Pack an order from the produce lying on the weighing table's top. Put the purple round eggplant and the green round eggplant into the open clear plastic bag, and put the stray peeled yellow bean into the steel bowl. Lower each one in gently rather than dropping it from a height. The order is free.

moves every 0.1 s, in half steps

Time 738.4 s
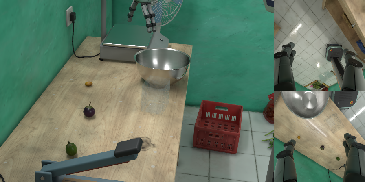C526 R507635669500600500559500419126t500425646i512574647m488574647e556549727 L600636455500600500441500581126t500575645i512426647m488426647e648604513

R504498501t500501500i500499500m500499500 L502498502
R504496499498500502500t500509500i500491500m500491500
R501492496494500503500t500512500i500488500m500488500
R496490488489500506500t500511500i500489500m500489500
R492488483485500508500t500508499i500490499m500490499
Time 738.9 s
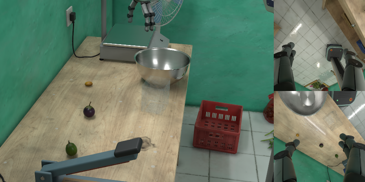C526 R506634667497600495559497419106t500437646i512561647m488561647e557553729 L600636455500600500441500581126t500575645i512426647m488426647e648604513

R490490473479500511500t500506500i500489500m500489500
R487490463475500513500t500506500i500489500m500489500e511584521
R482494456474500514500t500506500i500488500m500488500e510592515
R480494456475500513500t500507500i500489500m500489500e506600503 Le498498500
R480496452475502513500t500508500i500489500m500489500
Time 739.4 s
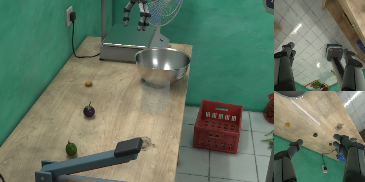C526 R500632656487595473560486421080t500447646i512544647m488544647e559574733 L600635455500600500441500581126t500575645i512426647m488426647e648605513

R477496448477502511500t500508500i500495500m500495500
R477502447479502511500t500509500i500495500m500495500
R475498445481504510500t500509500i500495500m500495500
R474498443481504509500t500509500i500496500m500496500
R474498441483504508500t500501500i500496500m500496500
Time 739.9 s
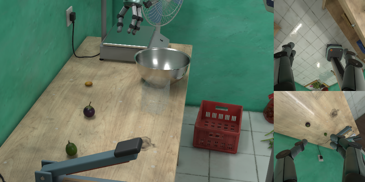C526 R493632641478588457559477423060t500460646i512537647m488537647e559602723 L600636455500600500441500581126t500575645i512426647m488426647e648604513

R472498437485504508500t500509499i500490499m500490499
R469498433485504506500t500503499i500498499m500498499
R466498428487506506500t500511498i500494499m500494499
R466498424489506506500t500499500i500505500m500505500
R463498418489506506500
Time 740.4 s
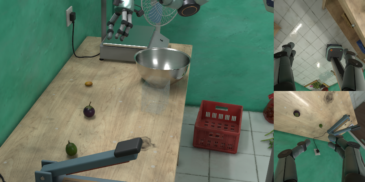C526 R483632621472581448557470424049t500466645i512532646m488532646e556620699 L600636455500600500441500581126t500575645i512426647m488426647e648604513

R460498412489506506500
R458498409491508505500 L504498501
R456498409493508505500
R455498405493508505500
R455500405495508507500
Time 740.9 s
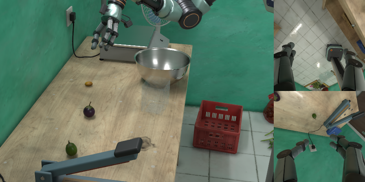C526 R471632596466575444553466423056t500463645i512536646m488536646e553623669 L600636455500600500441500581126t500575645i512426647m488426647e648604513

R454500407495508509500
R454502411495508509500
R459504421497508510500
R465506430497506510500
R471508445497506508500
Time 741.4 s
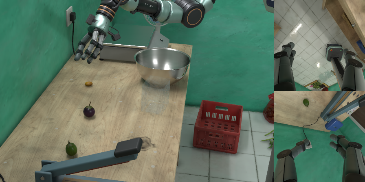C526 R460634574458571444552468421056t500463645i512536646m488536646e551615647 L600636455500600500441500581126t500575645i512426647m488426647e648604513

R479510462499506506500
R485510478499504506500
R491508489
R496506499500502502500
hold
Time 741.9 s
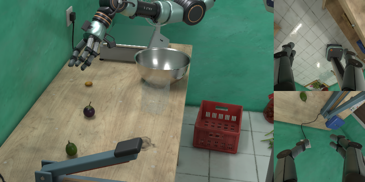C526 R456637569454570445551469419056t500463645i512536646m488536646e551611642 L600636455500600500441500581126t500575645i512426647m488426647e648604513

hold
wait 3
R505496505
hold
R503496506
hold
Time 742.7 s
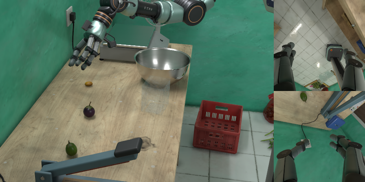C526 R457636569454570445551469419056t500463645i512536646m488536646e551611642 L600636455500600500441500581126t500575645i512426647m488426647e648604513

hold
hold
R502502502 L502502502
R502510502e498506496 L502510502e496508501
R502520502e498520496 L502522504e496520501
R502530502e498530496 L502530504e496532501
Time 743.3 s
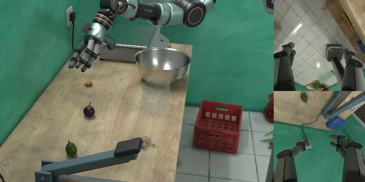C526 R457639569454570445551469419056t500463645i512536646m488536646e551614642 L600639455500600500441500581126t500575645i512426647m488426647e648607513

R502536502e498534498 L500538502e496536501
R502548504e500540498 L502546502e496540501
R502554504e500542498 L502552504e496544502
R502548502e500538498 L502548502e496542501
R502544502e498538498 L502544502e496540501
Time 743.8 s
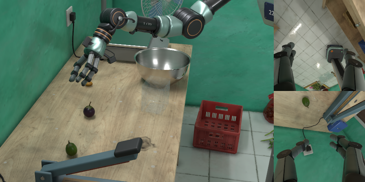C526 R457651569454570445551469419056t500463645i512536646m488536646e551625642 L600651455500600500441500581126t500575645i512426647m488426647e649619513

R502540502e498538496 L502540502e496540501
R502540504e498538498 L501538504e496540501
R502542504e498540498 L501542504e496540501
R502544504e498538498 L501544504e496540501
R502540502e498536496 L502540502e496538501
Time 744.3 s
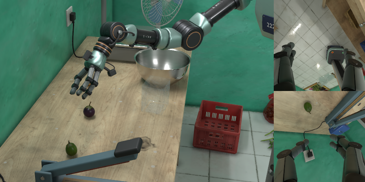C526 R457663569454570445551469419056t500463645i512536646m488536646e551637642 L600663455500600500441500581126t500575645i512426647m488426647e648630513

R502538502e498536496 L502536502e496536499
R502538502e498538496 L502538502e496538499
R502542504e498540498 L502542504e496542501
R502542504e498540498 L502544504e496542501
R502540502e498538498 L502542502e496538501
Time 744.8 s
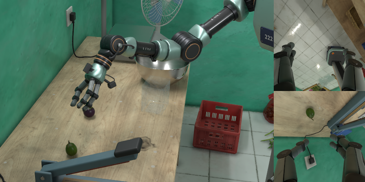C526 R457675569454570445551469419056t500463645i512536646m488536646e551648642 L600674455500600500441500581126t500575645i512426647m488426647e648642513

R502540502e498538496 L502540502e496538501
R502540502e498538496 L502538502e496540501
R502540502e498538498 L500540502e496540501
R502540502e498538498 L500540502e496538501
R502540502e498538498 L501540504e496540501
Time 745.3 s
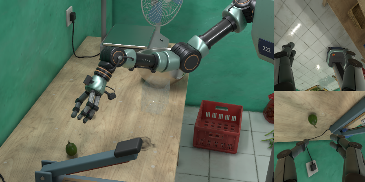C526 R457686569454570445551469419056t500463645i512536646m488536646e551660642 L600685455500600500441500581126t500575645i512426647m488426647e648653513

R502542502e498540498 L502542504e496540501
R502540502e498538498 L502540502e496540501
R500532502e496536499 L502532502e496536499
R501522504e496530497 L502522502e494528499
R502510504 L502510502
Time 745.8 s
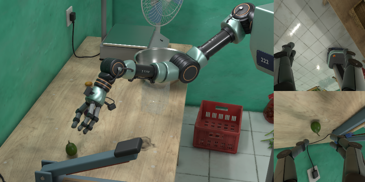C526 R457696569454570445551469419056t500463645i512536646m488536646e551670642 L600695455500600500441500581126t500575645i512426647m488426647e648664513

hold
L502500504
hold
hold
R500500502
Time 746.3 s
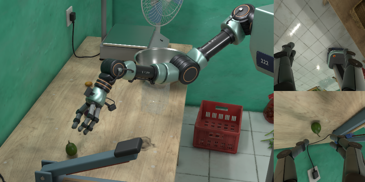C526 R457696569454570445551469419056t500463645i512536646m488536646e551671642 L600696455500600500441500581126t500575645i512426647m488426647e648664513

R500502500
R498508498498500502500
R495518493499500504500
R490534487499500504500
R488544481497502506500
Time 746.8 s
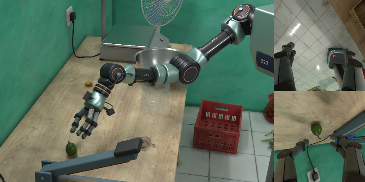C526 R455700568453568444551470420056t500463645i512536646m488536646e551670641 L600696455500600500441500581126t500575645i512426647m488426647e648664513

R485550480495502509500
R488548483497502510500
R491538489497502508500
R495524495497502506500
R500514498499502504500
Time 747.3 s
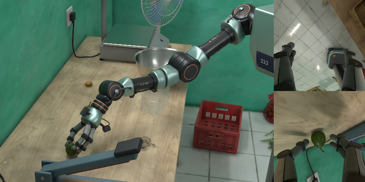C526 R451712563447563443552471420056t500463645i512536646m488536646e551667638 L600696455500600500441500581126t500575645i512426647m488426647e648664513

R502508500
hold
hold
Rt500502500i500498500m500498500
Rt500511500i500489500m500489500
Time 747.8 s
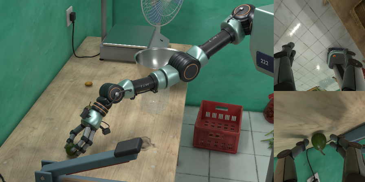C526 R451713563446563443552471419054t500464645i512535646m488535646e550666637 L600696455500600500441500581126t500575645i512426647m488426647e648664513

Rt500512500i500488500m500488500
Rt500512500i500488500m500488500
Rt500502500i500499500m500499500
Rt500504499i500498500m500498500
Rt500507498i500495499m500496499
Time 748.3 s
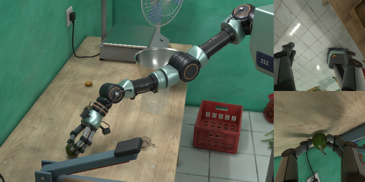C526 R451713563447563443552471419035t500474645i512527647m488526647e550666637 L600696455500600500441500581126t500575645i512426647m488426647e648664513

Rt500508497i500493498m500494498
Rt500509498i500492498m500493498
Ri500492498
Rm500494499
hold
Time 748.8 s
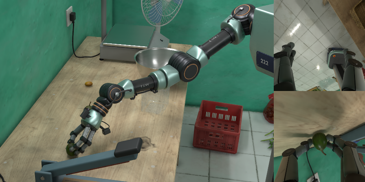C526 R451713563447563443552471419033t500475645i512525646m488524646e550666637 L600696455500600500441500581126t500575645i512426647m488426647e648664513

hold
hold
hold
R504496501
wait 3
R504494503 L500494502
R504486503e500490498 L500486502e496486501
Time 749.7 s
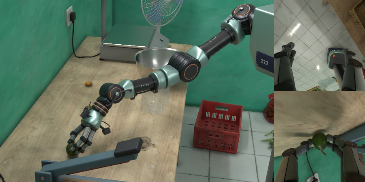C526 R451713563447563443552471419033t500475645i512525646m488524646e551666637 L600695455500600500441500581126t500575645i512426647m488426647e648664513

R504472503e500472498 L502472504e496474501
R502458504e498456498 L502460504e498460500
R504446503e498454498 L502448504e496452499
R504446503e500456498 L502448502e494450499
R502454504e498454498 L502454502e496454499
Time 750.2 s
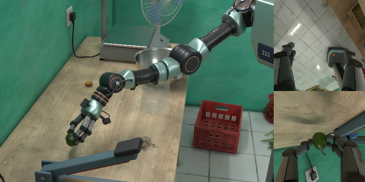C526 R451701563446563443552471419032t500475645i512525646m488524646e551659637 L600684455500600500441500581126t500575645i512426647m488426647e648655512

R502458504e498454498 L502458502e496456501
R502458504e498454498 L500460502e496458501
R504458503e498454498 L502458504e496456501
R504460503e498452496 L502460504e496458501
R502456502e498452496 L502456502e496454501
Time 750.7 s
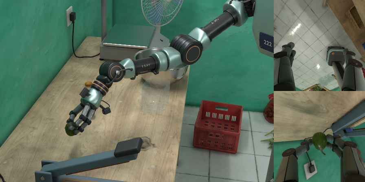C526 R451691563447563443552471419032t500475645i512525646m488524646e551648637 L600674455500600500441500581126t500575645i512426647m488426647e648644512

R502458502e498454496 L502460502e496456501
R504460501e498456498 L501462504e496460501
R504462503e498456498 L501462504e496460501
R504462503e498454496 L501462504e496458501
R502470504e498450496 L502472502e498462502
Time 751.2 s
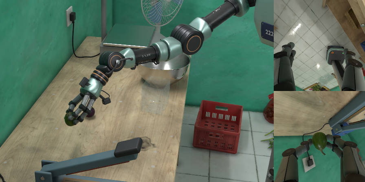C526 R451682563446563443552471419032t500475645i512525646m488524646e551638637 L600664455500600500441500581126t500575645i512426647m488426647e648634513

Re498462496 L502486502e498478502
hold
hold
hold
R504494503
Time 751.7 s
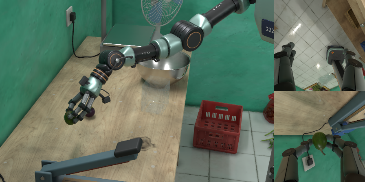C526 R451681562447563443552472419032t500475645i512525646m488524646e551634637 L600664455500600500441500581126t500575645i512426647m488426647e648632513

hold
R507492507
R507490509500500498500
R512490519501502494500
R519486526501502490500
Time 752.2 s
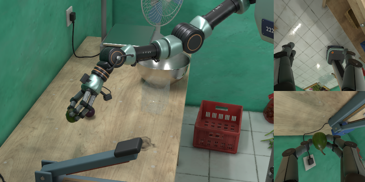C526 R453680565448565444550470419032t500475645i512525646m488524646e552637638 L600664455500600500441500581126t500575645i512426647m488426647e648632513

R529486537502504486500
R536488544504504483500
R543490551504506481500
R547492554506508481500
R550494560506512481500
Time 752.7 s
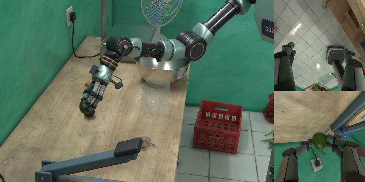C526 R463678577455574450541466415032t500475645i512525646m488524646e556648646 L600663455500600500441500581126t500575645i512426647m488426647e648632513

R553494564506514481500
R557496567506514481500
R560496573506516483500
R564498576508518483500
R567498580508520483500
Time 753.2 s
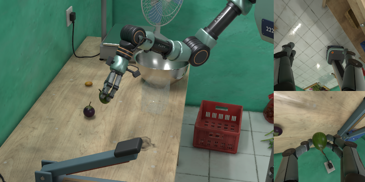C526 R479677595461583460522467408032t500475645i512525646m488523646e562658658 L600663455500600500441500581126t500575645i512426647m488426647e648632513

R569498582508522485500
R569498584508522487500
R570498586509524489500i500492498m500496499
R569498584509524489500
R569500582511524491500
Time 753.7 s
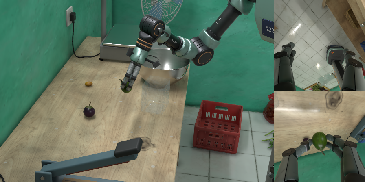C526 R497677617463589475499472404032t500475645i512525646m488524646e570665675 L600663455500600500441500581126t500575645i512426647m488426647e648632513

R572500586511524493500
R571498584511524494500
R571498584514524496500
R567500580514522496500
R562500575514520498500
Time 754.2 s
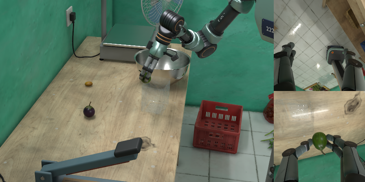C526 R515677638462592493478483404032t500475645i512525646m488524646e576665696 L600663455500600500441500581126t500575645i512426647m488426647e648632513

R553498564512518498500
R541498549510514499500
R529500535508510499500
R519500522504506499500
R509498511
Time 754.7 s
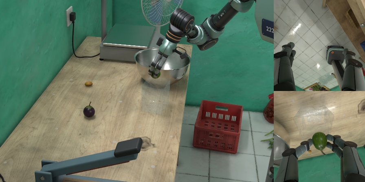C526 R523677648462592502469489406032t500475645i512525646m488524646e579661708 L600663455500600500441500581126t500575645i512426647m488426647e648632513

R503498506502500500500
hold
hold
hold
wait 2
R500500502
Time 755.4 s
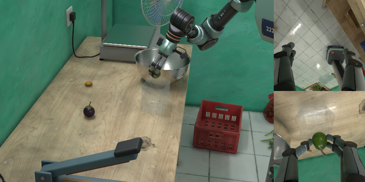C526 R523677648462592503469490405032t500475645i512525646m488524646e579661708 L600663455500600500441500581126t500575645i512426647m488426647e648632513

hold
hold
hold
R502508502
R502520502500500498500
R500538502499500494500
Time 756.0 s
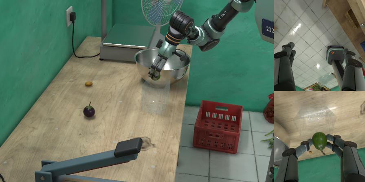C526 R523681648463593503469491405032t500475645i512525646m488524646e581662708 L600663455500600500441500581126t500575645i512426647m488426647e648632513

R498550500497500492500
R498558500497500490500
R498560502499498490500
R498558500497498492500
R498558500497500494500m500494499
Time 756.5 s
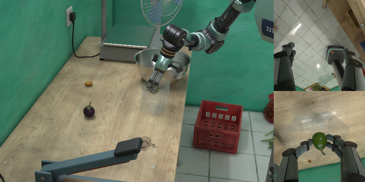C526 R522696648471596501469491405032t500475645i512525646m488524646e586665708 L600663455500600500441500581126t500575645i512426647m488426647e648632513

R498558502497500494500
R496554501497500494500
R496546501497500494500
R498538500497500494500
R500528502
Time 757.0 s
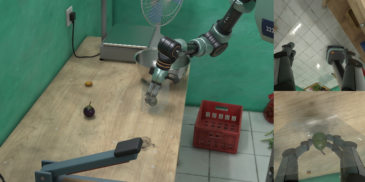C526 R521710648476597499468491406032t500475645i512525646m488523646e590667705 L600663455500600500441500581126t500575645i512426647m488426647e648632513

R500516502t500509497
R502506502t500505498i500496499m500498499
Rt500498500i500501500m500503500
Rt500493500i500505500m500507500
Rt500493500i500506500m500507500
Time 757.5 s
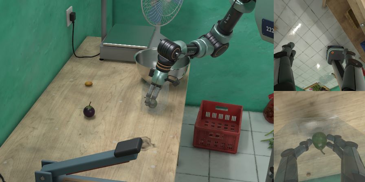C526 R521711648476597499468491406040t500471645i512528646m488527647e591668705 L600663455500600500441500581126t500575645i512426647m488426647e648632513

Rt500494500
Rt500498500i500502500
hold
hold
hold
R500488502
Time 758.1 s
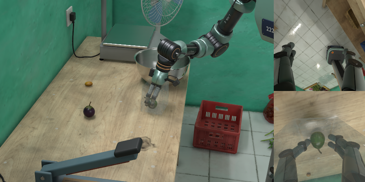C526 R521711648476597499468491406047t500468645i512531646m488531646e591668705 L600663455500600500441500581126t500575645i512426647m488426647e648632513

R500472502
R500448500502500500500
R500428500504500499500
R500414500504498499500
R500412502504496499500
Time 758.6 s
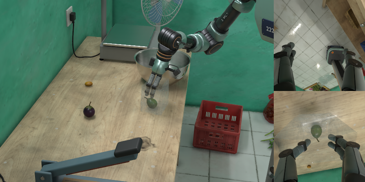C526 R521697648476597500469493405047t500468645i512531646m488531646e583664706 L600663455500600500441500581126t500575645i512426647m488426647e648632513

R490418499504496501500
R475426493502496502500t500496500i500504500m500505500
R450450486498498500500t500492500i500508500m500508500
R427476481494500499500t500493500
R410494475492502497500
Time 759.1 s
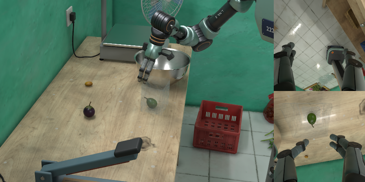C526 R511682645476597500471492405058t500462645i512537646m488537646e571660701 L600663455500600500441500581126t500575645i512426647m488426647e648632513

R406502474490502497500i500502500
R408508474490502497500
R414510477492500497500
R419512478492500499500
R423512478492500499500
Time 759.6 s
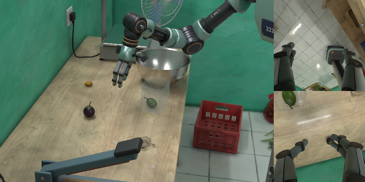C526 R488684638480598492470486406061t500460645i512539646m488539646e560657686 L600663455500600500441500581126t500575645i512426647m488426647e648632513

R425514479494500499500
R431516481494500501500
R435520482494500501500
R439522484494500503500
R446524485494500503500
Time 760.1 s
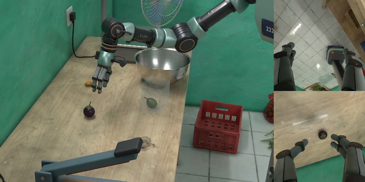C526 R469689633481597486470481407061t500460645i512539646m488539646e551649673 L600663455500600500441500581126t500575645i512426647m488426647e648632513

R458526487
R469526492496500501500
R481524494
R492518497
R498512498
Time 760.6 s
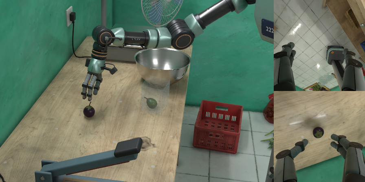C526 R461696630482597484470478407061t500460645i512539646m488539646e547644667 L600663455500600500441500581126t500575645i512426647m488426647e648632513

R500504500
hold
hold
hold
R502504502
R500514500
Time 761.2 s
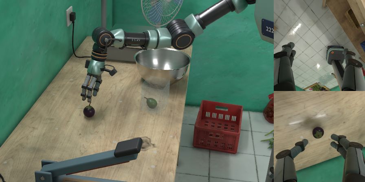C526 R461697630481597484470478407061t500460645i512539646m488539646e547644666 L600663455500600500441500581126t500575645i512426647m488426647e648632513

R500526498500500498500
R498536496
R498544496
R497544494
R499536496
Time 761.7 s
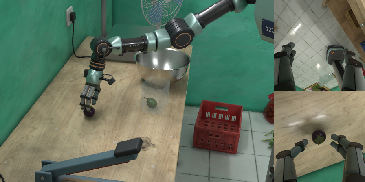C526 R459707629482597483469479407061t500460645i512539646m488539646e546641662 L600663455500600500441500581126t500575645i512426647m488426647e648632513

R500528498
R502518502
R502508502
R504502501
hold
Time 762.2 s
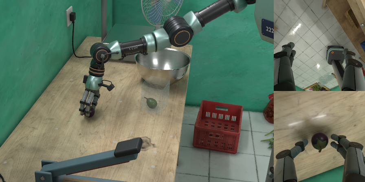C526 R459712628482597484469479407061t500460645i512539646m488539646e545639660 L600663455500600500441500581126t500575645i512426647m488426647e648632513

R504498501
Rt500504500i500496500m500496500
Rt500512500i500488500m500488500
Rt500512500i500488500m500488500
Rt500512500i500488500m500488500
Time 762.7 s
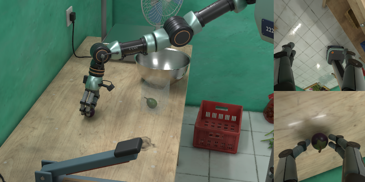C526 R459712628482597484470479407044t500469645i512530647m488530647e545639660 L600663455500600500441500581126t500575645i512426647m488426647e648632513

Rt500502500i500498500m500498500
Rt500505499i500497499m500498499
Rt500508497i500494498m500496498
hold
Rt500509498i500492499m500493499
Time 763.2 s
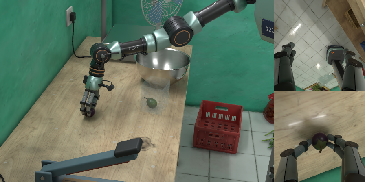C526 R459713628482597484469479407039t500472645i512528646m488528646e545639660 L600663455500600500441500581126t500575645i512426647m488426647e648632513

hold
hold
Ri500492498m500494499
R504496501
R506496501
hold
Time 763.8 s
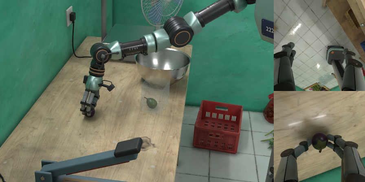C526 R459712628482597484470479407038t500472645i512528647m488527646e545639660 L600663455500600500441500581126t500575645i512426647m488426647e648632513

hold
hold
R504486501498502500500
R504472501496502499500
R504450503494502497500
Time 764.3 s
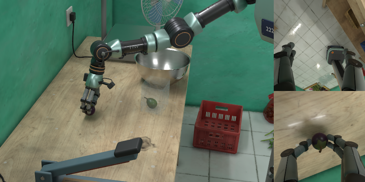C526 R459709628483597482468477408038t500472645i512528647m488527646e545640661 L600663455500600500441500581126t500575645i512426647m488426647e648632513

R507432505493502495500
R515418508491502493500
R525412509491500491500
R538416513491500489500
R550422516493500489500
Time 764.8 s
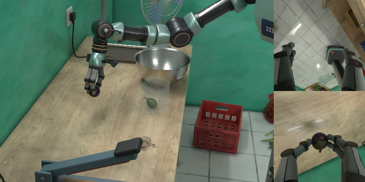C526 R465688630489596475466473410038t500472645i512528647m488527646e546643670 L600663455500600500441500581126t500575645i512426647m488426647e648632513

R565436520494498487500
R576448524496496484500
R586464527498496482500
R597474530499496480500
R605486531499494478500
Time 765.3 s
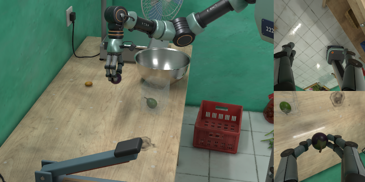C526 R487678636503596473465476410038t500472645i512528647m488527646e551648685 L600663455500600500441500581126t500575645i512426647m488426647e648632513

R605494533499494478500
R603498533501496478500
R603498533503496477500
R599500530503496477500
R590500527503496479500
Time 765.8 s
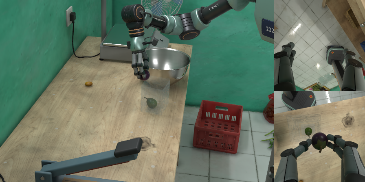C526 R514678644522594475465484408038t500472645i512528647m488527646e559648704 L600663455500600500441500581126t500575645i512426647m488426647e648632513

R577500522502496482500
R561498518502498486500
R542498513503500490500
R525498509501500494500
R513498504
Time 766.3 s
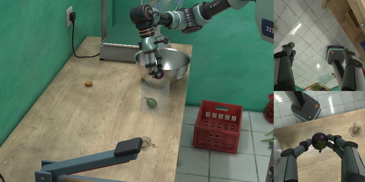C526 R526677647530593478465489407038t500472645i512528647m488527646e563645714 L600663455500600500441500581126t500575645i512426647m488426647e648632513

R504498503500500498500
hold
hold
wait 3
R502500500
hold
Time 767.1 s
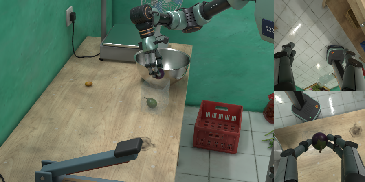C526 R526678647531592478465489407038t500472645i512528647m488527646e563645714 L600663455500600500441500581126t500575645i512426647m488426647e648632513

hold
hold
R502508502501500504500
R504520499501500508500
R507538495501500510500
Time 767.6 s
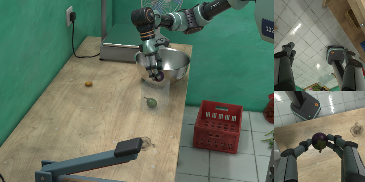C526 R526681647528593478465489407038t500472645i512528647m488527646e564646715 L600663455500600500441500581126t500575645i512426647m488426647e648632513

R509548493502500514500
R509556493502502516500
R509558495502502516500
R507558493500502516500
R507556493500502516500
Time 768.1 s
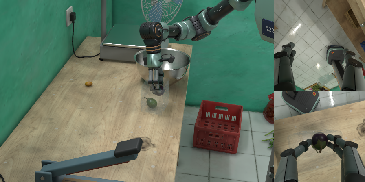C526 R527696645515597479466485407038t500472645i512528647m488527646e572653714 L600663455500600500441500581126t500575645i512426647m488426647e648632513

R507558495500504518500
R507556495500504518500
R505548495500502514500
R506538497500502512500
R504526499499502508500
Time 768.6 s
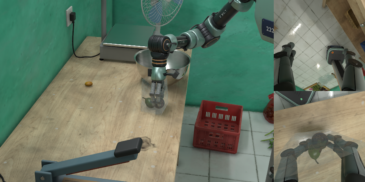C526 R528710643502598479466481408038t500472645i512528647m488527646e582660713 L600663455500600500441500581126t500575645i512426647m488426647e648632513

R504518499499502506500t500509498m500494499
R502508500t500506498i500496499m500497499
Rt500499500i500502500m500503500
Rt500494500i500506500m500507500
Rt500493500i500506500
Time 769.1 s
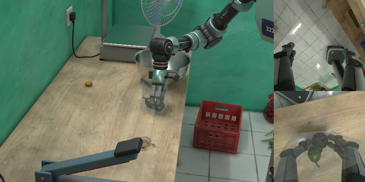C526 R528711643500598479466480408045t500469645i512531647m488531646e584661712 L600663455500600500441500581126t500575645i512426647m488426647e648632513

Rt500494500i500505500m500505500
Rt500497500m500502500
Ri500501500
hold
hold
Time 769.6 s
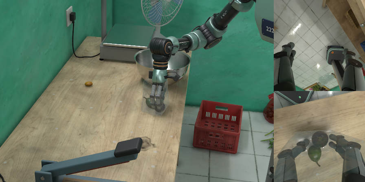C526 R528711643500598479466480408052t500465645i512534647m488534646e584661712 L600663455500600500441500581126t500575645i512426647m488426647e648632513

R502486502502500500500
R502472502
R500448500506500499500
R500428500508498499500
R500414500510496499500
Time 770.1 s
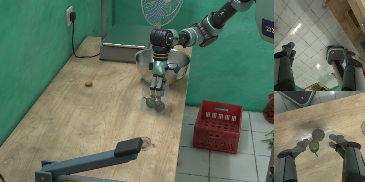C526 R528700643501599483466484407052t500465645i512534647m488534646e580659712 L600663455500600500441500581126t500575645i512426647m488426647e648632513

R500412502510492501500
R497412504508490503500
R489418509508490503500t500504500i500496500m500496500
R467440524511496505500t500505500i500495500m500495500
R443466540513502504500t500505500i500495500
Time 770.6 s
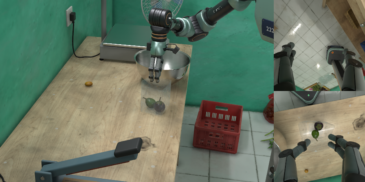C526 R523680647498600492472492404046t500468645i512531647m488530646e568653711 L600663455500600500441500581126t500575645i512426647m488426647e648632513

R424488554513508504500t500501500i500499500m500499500
R415502561513512506500t500505499i500496499m500497499
R413510564511514509500t500502500i500498500m500499500
R413516564511514509500t500505499i500496499m500497499
R413520564509514509500t500499500i500501500m500501500
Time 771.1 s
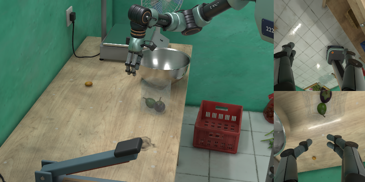C526 R500682663493600503462500408038t500473645i512527646m488528646e562646712 L600663455500600500441500581126t500575645i512426647m488426647e648632513

R411522564507514509500t500499500i500501500m500500501
R411522564506514511500i500501501m500500501
R411524562506514513500
R413526564506514515500
R413526564504514516500
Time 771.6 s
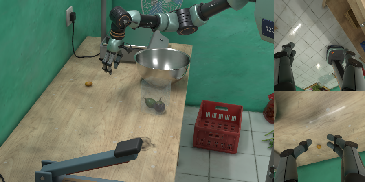C526 R476689679485598509450500413040t500471645i512528647m488528647e557644708 L600663455500600500441500581126t500575645i512426647m488426647e648632513

R415528559504512518500
R419532557504512518500
R432536549504510516500
R443536542504508516500
R457534528504506514500
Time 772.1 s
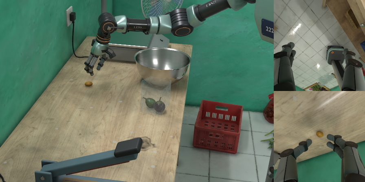C526 R457698693474596514442496418040t500471645i512528647m488528647e552642700 L600663455500600500441500581126t500575645i512426647m488426647e648632513

R470532518501504510500
R485526510501502508500
R495518505
R500506502
hold
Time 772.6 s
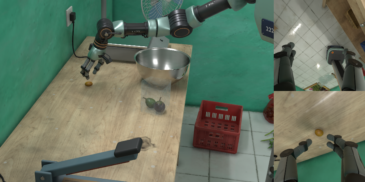C526 R454703695471594515441494419040t500471645i512528647m488528647e550642696 L600663455500600500441500581126t500575645i512426647m488426647e648632513

hold
hold
R500506502
R498516502
R496528502
R496538502500502500500
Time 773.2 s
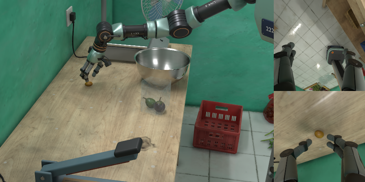C526 R453708695471594515441495419040t500471645i512528647m488528647e549642694 L600663455500600500441500581126t500575645i512426647m488426647e648632513

R496540502
R498534502
R500522502
R500512502
hold
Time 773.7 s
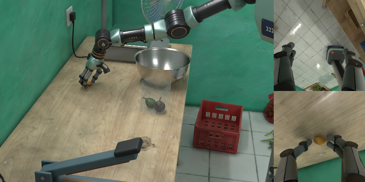C526 R451715696471594515441494420039t500471645i512527647m488528647e546640688 L600663455500600500441500581126t500575645i512426647m488426647e648632513

R504500499
hold
Rt500507501i500491500m500491500
Rt500511501i500488500m500488500 L502498502
Rt500511500i500487500m500488500
Rt500502499i500497499m500498499
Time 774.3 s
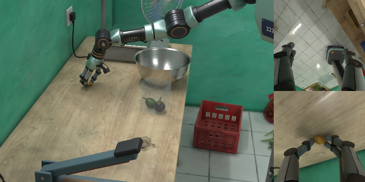C526 R451715695470594515441494420024t500479646i512521647m488519647e546640688 L600663455500600500441500581126t500575645i512426647m488426647e648632513

Rt500504498i500496498m500497498
Rt500508497i500494497m500495498
Rt500509497i500493498m500494498
hold
Ri500493498
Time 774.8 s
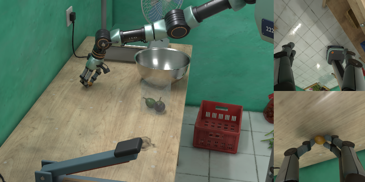C526 R451715696471594515441494420022t500480645i512520646m488518646e546640688 L600663455500600500441500581126t500575645i512426647m488426647e648632513

hold
Ri500492498
R504494501500498500500
R504484501500496498500
R504462503499490496500t500506498i500494498m500496499
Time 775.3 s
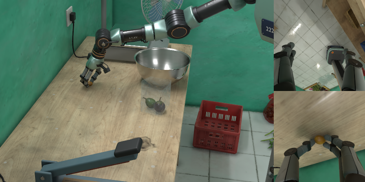C526 R452714696471595515442495419021t500481645i512520646m488517646e547641689 L600663455500600500441500581126t500575645i512426647m488426647e648632513

R506434503501482494500t500504499i500495499m500498500
R514414502501476490500
R522398501500470488500t500505499i500494499
R533398504500468486500t500506498i500493498m500497499
R543402507502466486500t500507498m500496499
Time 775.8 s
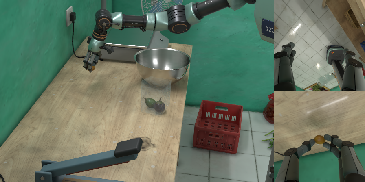C526 R456693696477597510461500408021t500480645i512520647m488517646e549638700 L600663455500600500441500581126t500575645i512426647m488426647e648632513

R555416505504468483500i500492498
R563432506504468481500t500508498
R569448505503470477500i500491497m500496499
R575460506505470475500t500508497
R577472506505470475500
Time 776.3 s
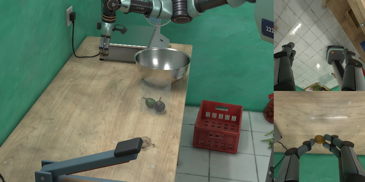C526 R472677697491599509490508401020t500481645i512520647m488516646e553632714 L600663455500600500441500581126t500575645i512426647m488426647e648632513

R577484506505472475500
R577492506505474475500
R577496506505474475500
R577498506503474473500
R577498506502474471500
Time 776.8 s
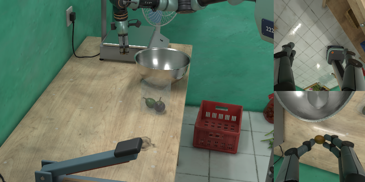C526 R492675698510599514517512402020t500481645i512520647m488516646e558626724 L600663455500600500441500581126t500575645i512426647m488426647e648632513

R575498506503474473500
R575500504503474473500
R575500506500476472500
R573500507500478470500
R571502507500478472500
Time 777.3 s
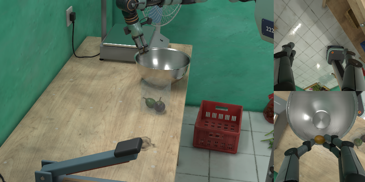C526 R511675700530593520541506409020t500481645i512520647m488516646e561618731 L600663455500600500441500581126t500575645i512426647m488426647e648632513

R569506505500478472500t500506498i500492497m500497499
R559506504499482476500t500507498
R549508504497488480500t500506498
R539508505498490486500t500505499i500493498m500499500
R527508503497494490500
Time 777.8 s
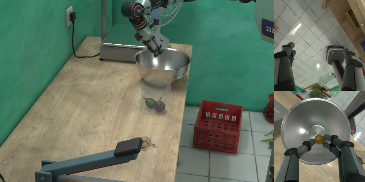C526 R525678701544586525555496416021t500480645i512520647m488516646e562615733 L600663455500600500441500581126t500575645i512426647m488426647e648632513

R516504502
R508502503500500498500t500506498i500494498
R504498503
hold
hold
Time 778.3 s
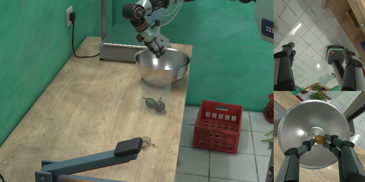C526 R527679701546585525556494417021t500480645i512520647m488517646e563615733 L600663455500600500441500581126t500575645i512426647m488426647e648632513

hold
hold
R506496501
hold
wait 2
R509510505
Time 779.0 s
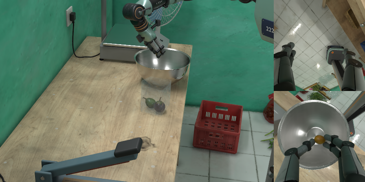C526 R527678701546585525556494417021t500480645i512520647m488517646e562614734 L600663455500600500441500581126t500575645i512426647m488426647e648632513

R511524507498500502500
R518548512496500502500
R524568515496500502500
R531586518495500505500
R531588518491500509500t500506498i500492498m500497499
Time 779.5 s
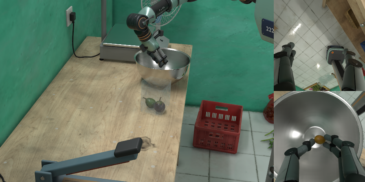C526 R531693703545587523556493417021t500480645i512520647m488517646e565615735 L600663455500600500441500581126t500575645i512426647m488426647e648632513

R529580518491500509500t500507498
R526570515491502509500t500508497i500491497m500496499
R521554509493502509500
R515540510495500507500
R511528507495500505500t500506498i500492498m500498500
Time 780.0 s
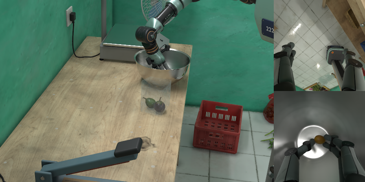C526 R537711707538591517556492417020t500481645i512520647m488516646e568615738 L600663455500600500441500581126t500575645i512426647m488426647e648632513

R509518505t500504499i500495499m500499500
R506508503t500501500i500498500
Rt500499500i500501500m500501500
R504498501500500502500t500498500i500502500m500502500
R502498500t500497500i500503500m500504500
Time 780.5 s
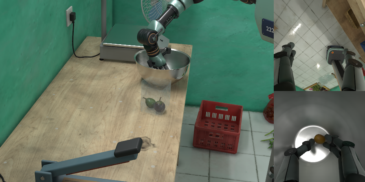C526 R538714707537592515556491417024t500479646i512522647m488517646e569616738 L600663455500600500441500581126t500575645i512426647m488426647e648632513

Rt500496500i500504500m500505500
Rt500495500i500504499m500507500
Rt500497500i500501499m500506500
hold
hold
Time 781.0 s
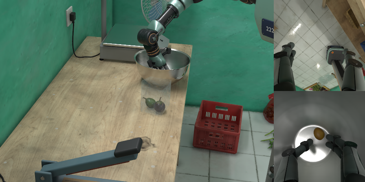C526 R537714707537592515556491417034t500474646i512525646m488525646e569616738 L600663455500600500441500581126t500575645i512426647m488426647e648632513

hold
hold
R500486500502500498500
R496472497503500496500
R487448492505498493500
R482428486507498491500
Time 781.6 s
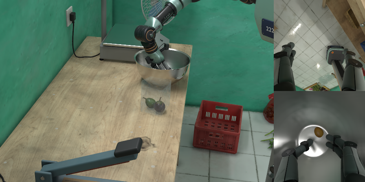C526 R535707706540590518556492418034t500474646i512525646m488525646e568615737 L600663455500600500441500581126t500575645i512426647m488426647e648632513

R476408483509500489500
R473396481509500489500
R471392482
R471396482501498496500
R465404476498500502500
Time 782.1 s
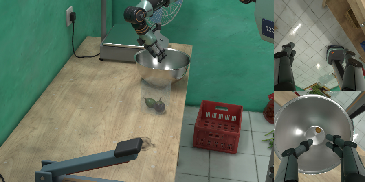C526 R527681701545586522556492418034t500474646i512525646m488525646e563610734 L600663455500600500441500581126t500575645i512426647m488426647e648632513

R458420469493502509500
R460444471490502513500
R464464474488502516500
R475480481491502511500
R486488488495500507500
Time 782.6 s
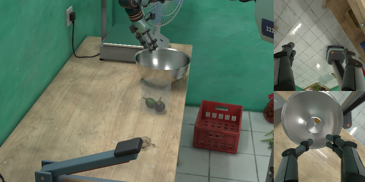C526 R517670693537592514555491417034t500474646i512525646m488525646e560614732 L600663455500600500441500581126t500575645i512426647m488426647e648632513

R497496494497500504500
hold
hold
hold
hold
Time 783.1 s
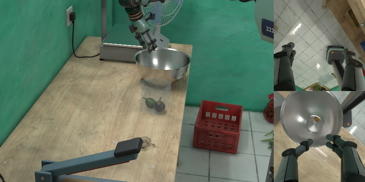C526 R516670693535593514556491417034t500474646i512525646m488525646e560613732 L600663455500600500441500581126t500575645i512426647m488426647e648632513

hold
hold
hold
hold
hold
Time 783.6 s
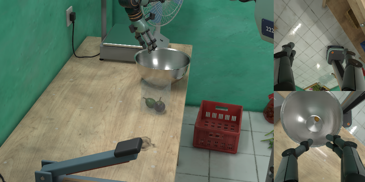C526 R516670693535593514556491417034t500474646i512525646m488525646e560613732 L600663455500600500441500581126t500575645i512426647m488426647e648632513

done
